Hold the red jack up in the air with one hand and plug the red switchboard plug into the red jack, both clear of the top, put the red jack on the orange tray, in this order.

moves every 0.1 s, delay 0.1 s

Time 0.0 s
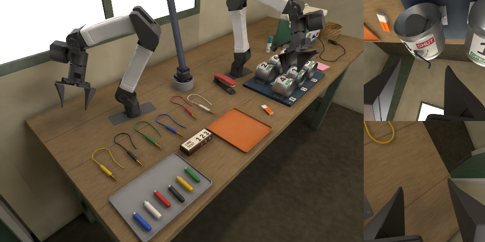C540 R409635420485583446416461463075 L618635487500580440593522530075

hold
R501500499500498501500 L500498500
R504501497500496502500 L500496499
R508501493499491504500 L501491499
R512502489499487507496 L502486498
R514502486498483509500 L500481496
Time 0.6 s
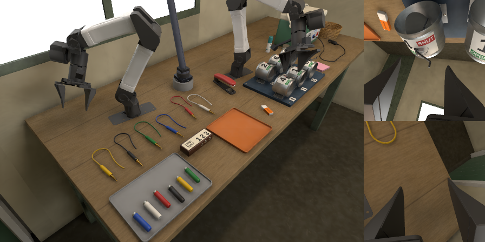C540 R411636419486582445420458457071 L618633486501580440593521529075

R516502484498481510500 L495478495501499500497
R517502484498480510500 L487480494
R517501484497480510497 L478486493501498499500
R518501483497479510500 L471492492501497499500
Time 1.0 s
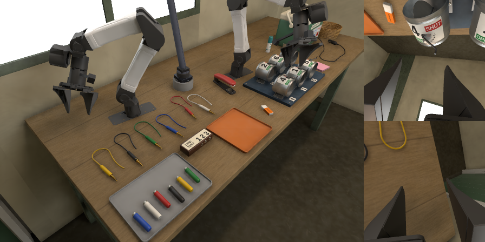C540 R416637413489580441438449440068 L615626484501580441593521530072

R518501483497480510500 L468497492502497499496
R518501484497480509500 L467500492502497499500
R518501484498480509496 L467502492502497498500
R518501484498479509500 L467503492
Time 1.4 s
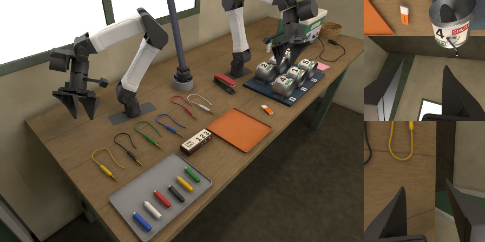C540 R422638407495578438462441429064 L603625481504582442592519533068

R519502484498480510500 L468504492501497498496
R519503485498480510500 L469504492501497498500
R517503485498481510497 L470503492501497498500
R517503485498481510500 L469503491502497498500
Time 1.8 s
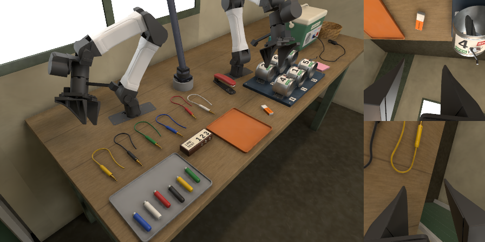C540 R429639401502576435490436424061 L591626478507582444592517535064

R517504485499481510500 L469503491502497499495
R517504485499481510500 L469503491501497499500
R516504485498480511497 L469503491501497498500
R516503485498481511500 L469504490501497498500
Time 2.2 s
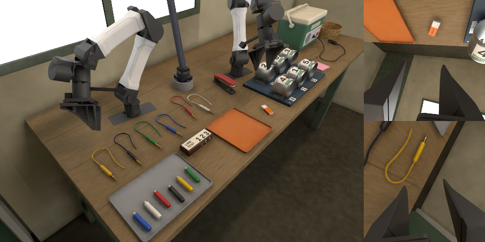C540 R435640396509576436518435426058 L579627475510583445591515538059

R516502485498481511500 L468503490501496498496
R516502485498481510500 L468503489
R516502485498481510496 L468503490501497499500
R516502484498481511500 L468504491501497498500
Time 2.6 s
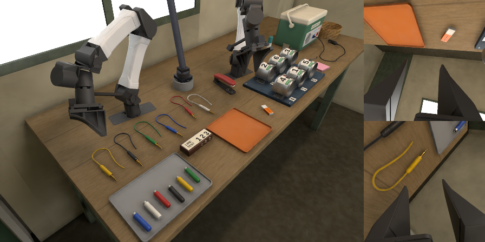C540 R442641390516576437544438435054 L567628472513584447590512541055

R515502484498481511500 L467504492501497498496
R515502484498481511500 L467505492502497498500
R516503484498481511497 L467505493502497499500
R516503484498481511500 L467505493502497499500
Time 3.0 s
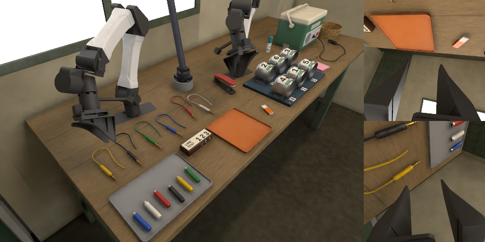C540 R448642385521578441567444451051 L554630468516584449589510544051

R515503483498481510500 L468505494502497498496
R515503483498481510500 L469506493
R516503484497480511496 L469506493501498498500
R516503484497480511500 L468506493502498498500
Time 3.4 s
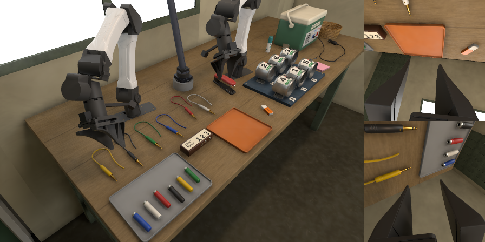C540 R454643379526580445583453471047 L542632466519585451588507547047

R516503484497481510500 L468507493502497498496
R516504483497481510500 L469509494
R515504483497481510497 L469511495501497499500
R515504483496480510500 L470512496501497499500
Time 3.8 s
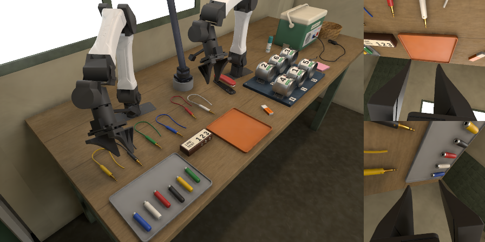C540 R460645374529582450593464495044 L530635464522585453587505549043

R516505484496480510500 L470512496501497498495
R516505484496480510500 L470514497501498498500
R515505483496481510496 L471517498501498498500
R516505483496481509500 L473520500
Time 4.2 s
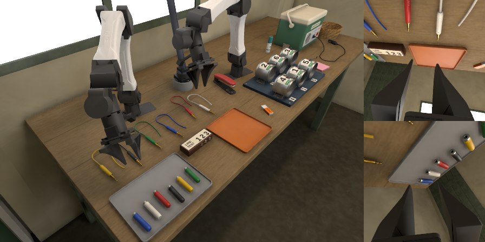C540 R466647368531584455595476521040 L518640462525586455585503552038

R516507484496480509500 L475522501501498499497
R516508485496480509500 L477523502501498499500
R516509485495480508496 L479522501501499499500
R516510485494480507500 L481520501501499499500
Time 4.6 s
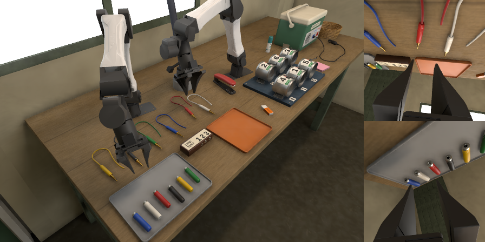C540 R472649363533585459588488546036 L509648463527586457584501554035

R514510485494481506500 L483517501
R512508486495484505500 L487513501
R510506489496488504500 L491509500
R506504493497492502500 L494505500
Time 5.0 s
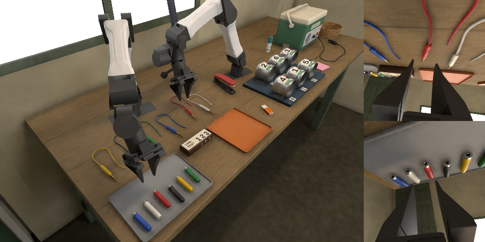C540 R477653358535585462576498565036 L503654464527586458584500554035

R503502496
L498501499499499500500
hold
hold
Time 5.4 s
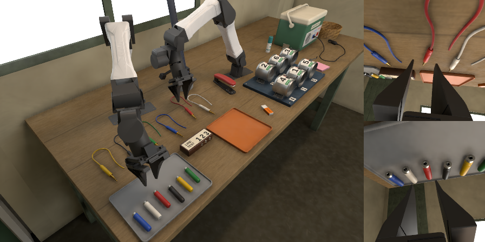C540 R478654357536585462573500569036 L502654464528586458584500555035

R504504497 L503504498500500500500
R507510495500499501500 L508508495501500500500
R511517494501499501500 L512513493502501501500
R513522492502499502500 L515515490
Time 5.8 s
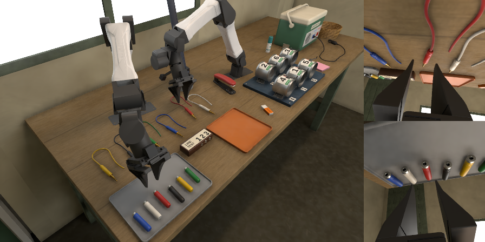C540 R479656356536586463572500569036 L504657463528587458584499555035

R512522491 L513516490501502501500
R509519492 L509515491
R507515493 L506514493
R506514493 L505513494
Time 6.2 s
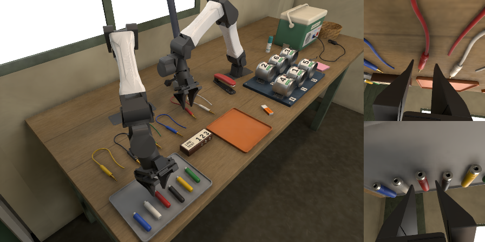C540 R483663354535587465571500570036 L508662459526587459584500554035

R504511495 L503510496
L501506498
R501503498500500500464 L500504499501500501465
hold
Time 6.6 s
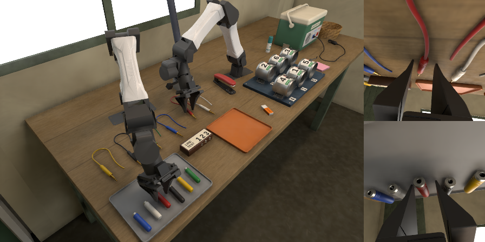C540 R484666352535587465571500570036 L509665458526587459584500554035

hold
hold
L500504500500500500500
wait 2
R499494498501501499500 L499498500500500501500
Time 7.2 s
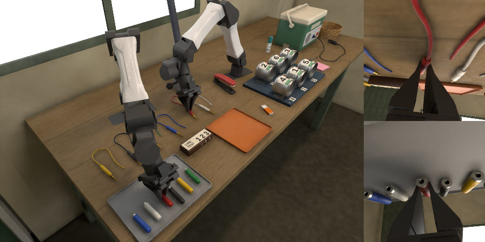C540 R485666352536587465571499570015 L509665458526587459584500554011

R499484499502502497500 L499490500499500503500
R501467500505502493500 L499478500497500506500
R503452503508503490500 L499466500494500508500
R511445510509504487500 L498457500493499509500
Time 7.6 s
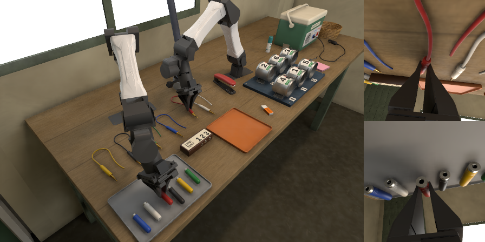C540 R485658352540586468572492569015 L509660458522587457584505554011

R520447521510504485500 L498452500492499510500
R529454531511504485500 L498449499492499510500
R537462537510504486500 L498447499492500511500
R542468541509503487500 L499447498492499511500
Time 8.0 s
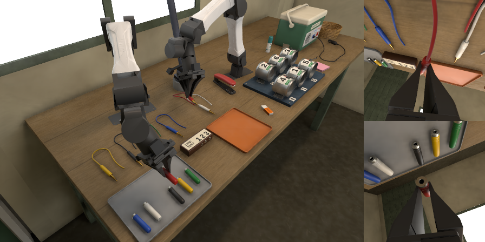C540 R493640360554581476572471562015 L509642458512585448582521553011

R543470542509503488500 L501448497492499512500
R542471542509503488500 L505449494491499513500
R542471541509503488500 L510451491490499513500
R542471542509503488500 L513456487489499514500
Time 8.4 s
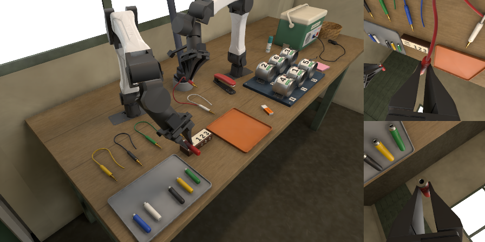C540 R509629375565574482569453555015 L510623456499580440577539551011

R541471542509503488500 L516461483488499514500
R540471542509503488500 L520469480488500514500
R540472541509503487500 L524476477488500514500
R542472540508503487500 L528481475488500514500
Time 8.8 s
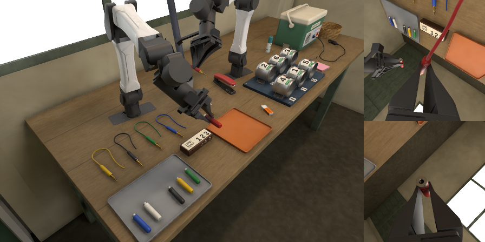C540 R524619391575565487563437546015 L516610450486569429567559545011

R543471540508503488500 L530484473488499514500
R542471540508503488500 L530486474489499513500
R538473538508503489500 L526489477490500512500
R530478529506503491500 L520491483492500509500
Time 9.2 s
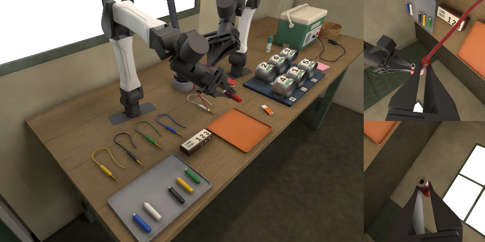C540 R540609406584554491553423537015 L527605440476556421554575537011

R521484519504503494500 L514494488494500506500
R512491510
L503497497
L500497499498501501500
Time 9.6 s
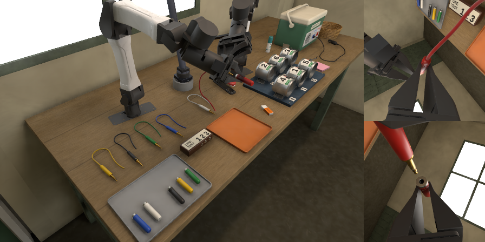C540 R547604413587549492549419531015 L532604436473550418548581533011

hold
hold
hold
hold
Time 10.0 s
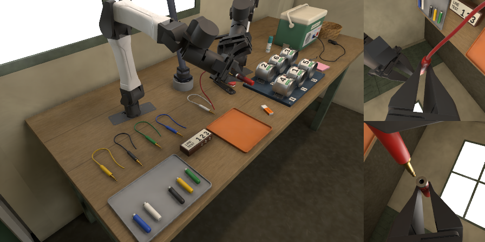C540 R547604413587549492549419531015 L532604436472549418548581533011

hold
hold
hold
hold
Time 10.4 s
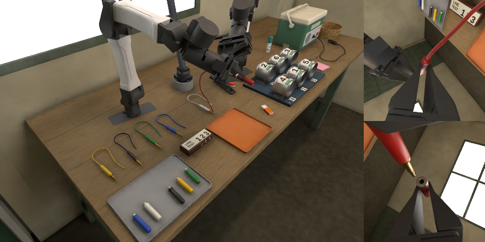C540 R547604413587549492549419531015 L532604436472549418548581533011

hold
hold
hold
hold
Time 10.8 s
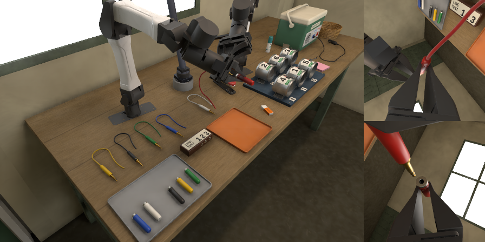C540 R547604413587549492549419531015 L532604436472549418548581533011

hold
hold
hold
hold
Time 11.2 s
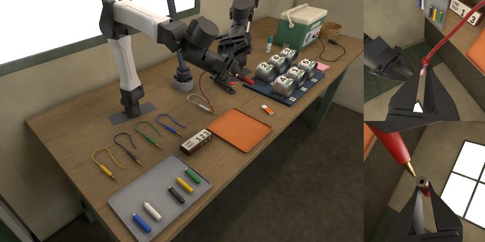C540 R547604413587549492549419531015 L532604436472549418548581533011

hold
hold
hold
hold
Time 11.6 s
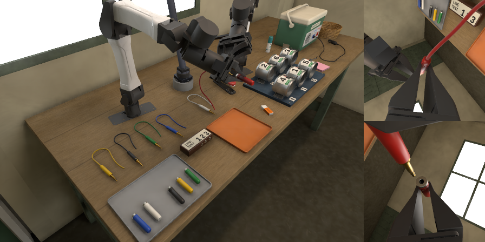C540 R547604413587549492549419531015 L532604436472549418548581533011

hold
hold
hold
hold
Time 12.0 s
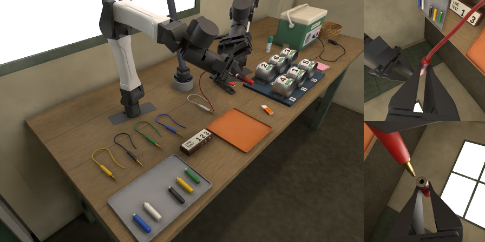C540 R547604413587549492549419531015 L532604436472549418548581533011

hold
hold
L503496497499500500500
L506495495500501500500
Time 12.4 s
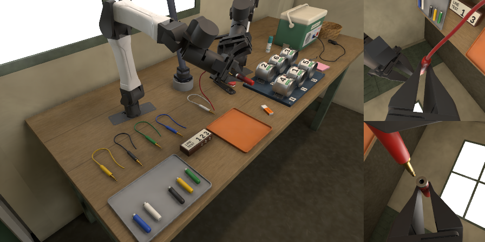C540 R547604413587549492549419531015 L532604436473549417548581533011

L506496494
L504498496
hold
hold
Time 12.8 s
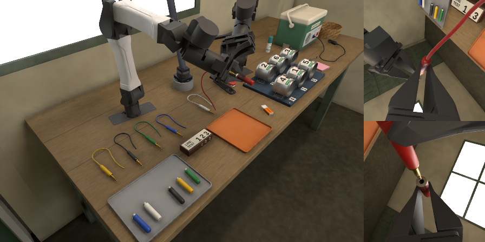C540 R547604413587549492549419531015 L534603434472549418548581533011

hold
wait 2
L501500497
L502499495
L503499494
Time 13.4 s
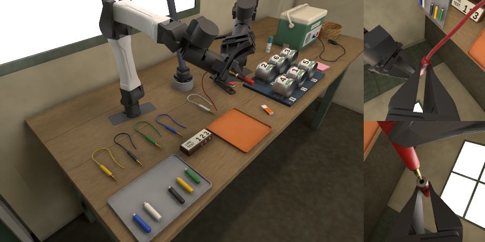C540 R547604413587549492549419531015 L534603433472549418548581533011

L503498494499500500500
L503499494
L502498494
L502498495
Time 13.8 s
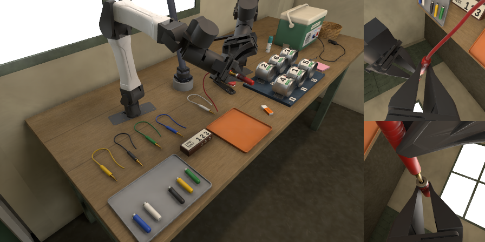C540 R547604413587549492549419531015 L536603432473550418548581533011

hold
L500498498
hold
hold
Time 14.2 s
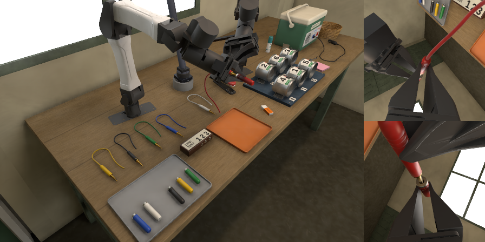C540 R547604413587549492549419531015 L536603431472549418548581533011

hold
R501498502501499499500 L502498496499499500500
R500499505502498499500 L506497493498498499500
R499500509504497500500 L510495490497496498500
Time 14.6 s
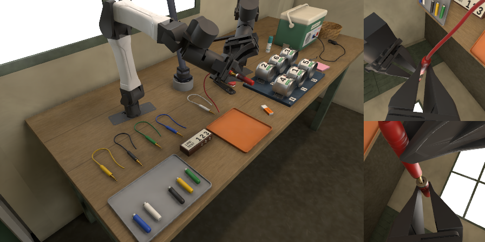C540 R547604413587549492549419531015 L536602430473549417548581533011

R497501514505495501500 L514494486495494497500
R495502520508493501500 L519492482494491496500
R493503525510491502500 L525490478492489495500
R491504530512489503500 L529487476491486495500
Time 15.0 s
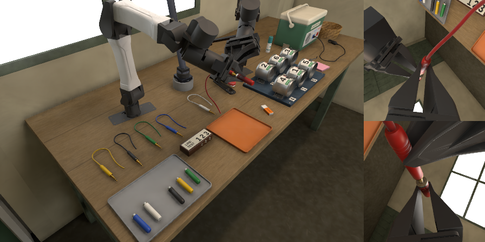C540 R547604414587549493548418531015 L538602428474549417548581533011

R489504537515487504500 L534485473489483494500
R486504543518485504500 L539482470488480492500
R484504548520483505500 L544480467486477491500
R482504554523481506500 L551478463485475490500
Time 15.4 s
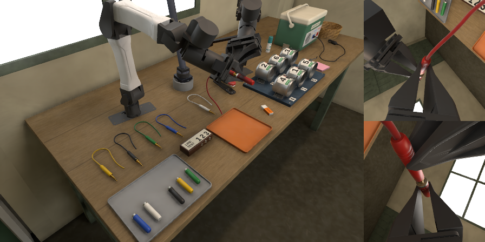C540 R547604414587548494548418532015 L539602427475549416548581533011

R481504556524481506500 L555476460484473490500
R481503555525482506500 L554476461484474490500
R480504555525482506500 L552477464
R483504549522484506500 L544481469486478492500
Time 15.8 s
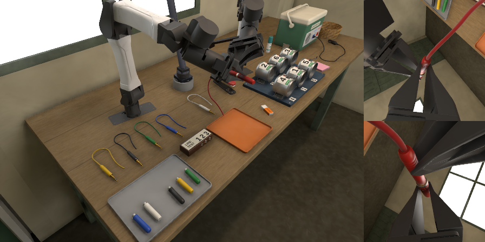C540 R547604414587549494548418533015 L541602425476548416548581533011

R486504541519486505500 L535485474489481493500
R489503533515489504500 L527489479491485494500
R492503525511492502500 L519492484493489495500
R494502517508495502500 L512495489496493497500
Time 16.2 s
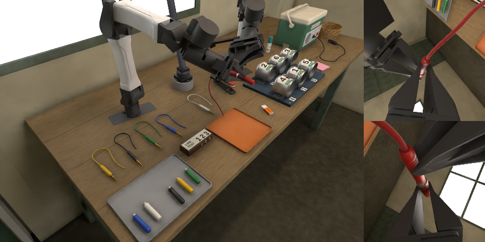C540 R547604413587548493548419533015 L540602425474548416548581532011

R496501508505498501500 L504498495498497499500
R499498500501501500500 L497500501500501501500
R501496492498504499500 L491502506502504502500
R502495491498504498500 L491503507503504502500
R502495493498503498500
L494503505503503502500
hold
R502495495 L495502505
R501496499499501499500 L498502503501501501500
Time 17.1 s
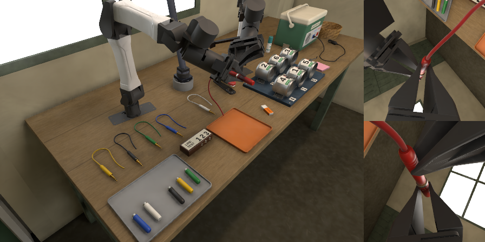C540 R547604412587548490549419532015 L539602426472549417549582531011

R501498502501500499500 L501501500500500501518
R500498502501500499500 L501501499500499500500
hold
R501497500
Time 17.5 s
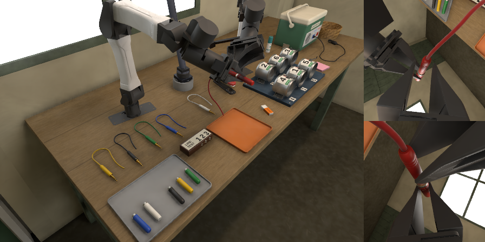C540 R547604413587549491549419531015 L539602426472548417549582531029

L500500501501500501500
L502497506
L504493514
L509486526501500499500
L516484534502501497500
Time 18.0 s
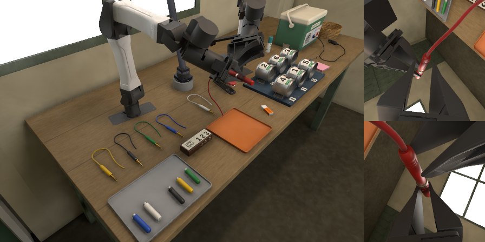C540 R547604413587549491549419531015 L541599430472549417549581532029

R502498501498499501500 L525489536504502492500
R503499503496497503500 L532497533507504487500
R504501505492495505500 L537502530509504484500
R505503508490493508500 L537504527509504483500
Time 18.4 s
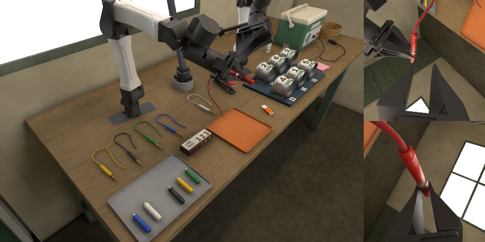C540 R548604414585551492551422537015 L552597442478559422561571536029

R506504509487491510500 L538505525509505483500
R507505510486491511500 L539505524509505483500
R507505511486491511500 L539506524509505483500
R506505511486491512500 L539506524509504483500
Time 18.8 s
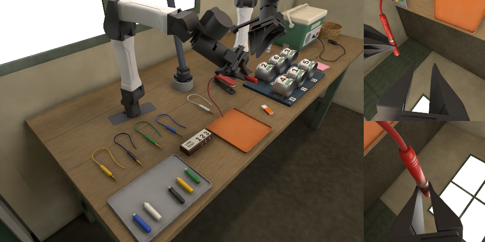C540 R550606418578562492555437555015 L567599451488571430577551538029

R506505511485490512500 L538506523509504482500
R506505511485490512500 L539507524510505482500
R506504511485490511500 L539507525510505482500
R506504511486491511500 L539506525510505483500
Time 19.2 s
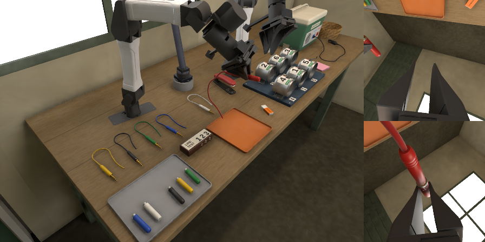C540 R552608422569571489555458572015 L582602460502580439589526538029

R506505511486491512500 L537506524509504484500
R506508511486491512500 L534505522508504485500
R507514510485490512500 L527503518506503488500
R508521509486491511500 L519501513505502491500
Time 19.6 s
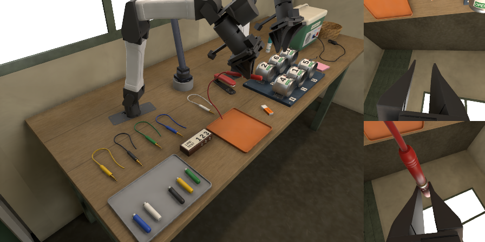C540 R554611426559579483550481584015 L594603467516583447593505535029

R509534506488492510500 L511501508
R509545504490493508500
R509553502493495506500
R509554500495497503500
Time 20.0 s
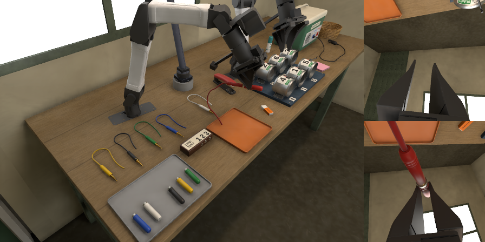C540 R557626428552583477543498590015 L597604469519584449594501535029

R509554499
R509554498
R508553497
R506551496
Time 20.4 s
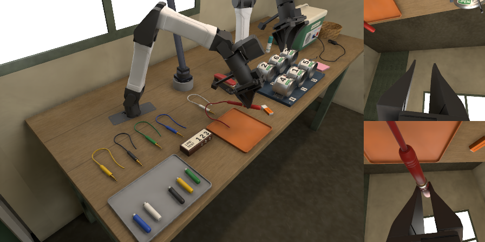C540 R560646427551583476543500590015 L597604469519584449594501535029

R505541497
R504529498
R503516498
hold
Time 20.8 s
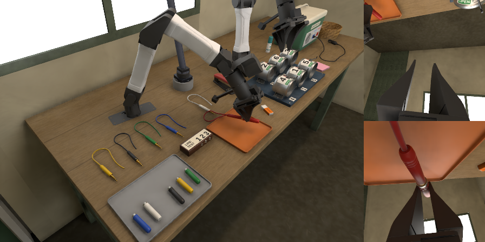C540 R561659427551583476542500591015 L597604469519584449594501535029

hold
hold
R499505497
R497511494
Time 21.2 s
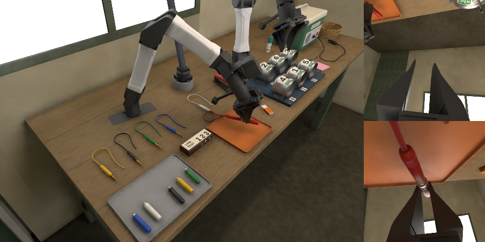C540 R561659426551583476543500591015 L597604469519584449594501535029

R496515492
R497516492
R499514495
R500512497
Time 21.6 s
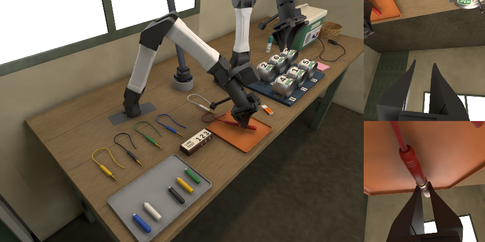C540 R559665424551583476543500590015 L597604469519584449594501535029

R501507499
hold
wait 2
R500502500500500500519
hold
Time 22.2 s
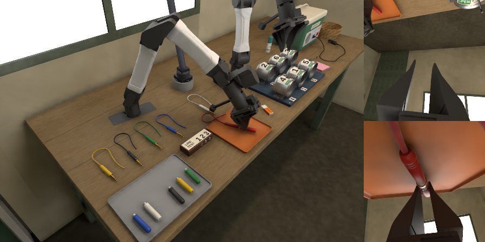C540 R559666424551583476543500590015 L597604469519584449594501535029

hold
hold
R501500500
R500494500
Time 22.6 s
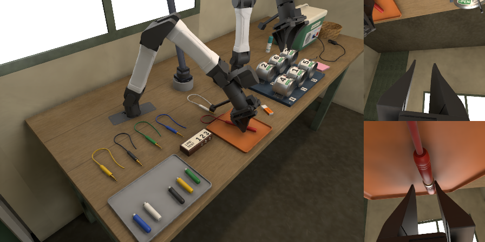C540 R559666424551583476543500590034 L597604469519584449594501535029

R498486501500500500506
R494472503
R489462504501500500511
R482456508501500502500
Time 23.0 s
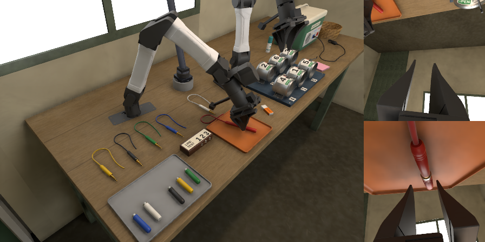C540 R558660424551583476542500591045 L597604469519584449594501535029

R475454513502500504504
R470456514502500504500
R470460513502500504500
R476468511502501503500
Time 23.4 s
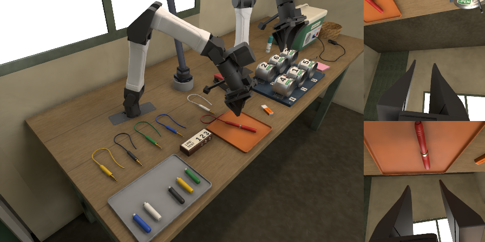C540 R549643429548585478542500591049 L597604469519584449594501535029

R483476508501501503500
R490486504
hold
hold
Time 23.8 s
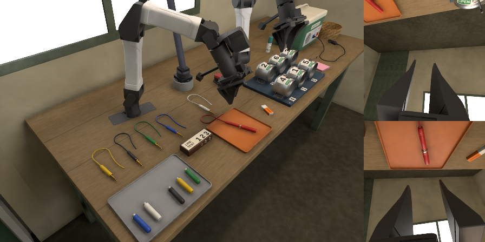C540 R543636431545587479542500591049 L597604469519584449594501535029

hold
hold
hold
hold
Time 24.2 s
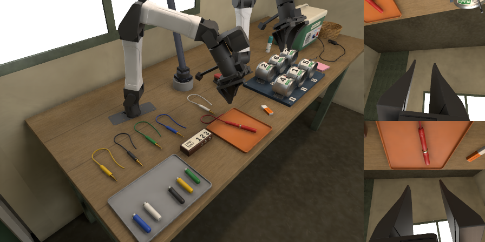C540 R543636431545587479542500591049 L597604469519584449594501535029

hold
hold
hold
hold
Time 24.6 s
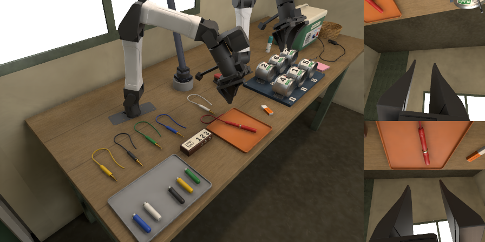C540 R543636431545587479542500591049 L597604469519584449594501535029

done
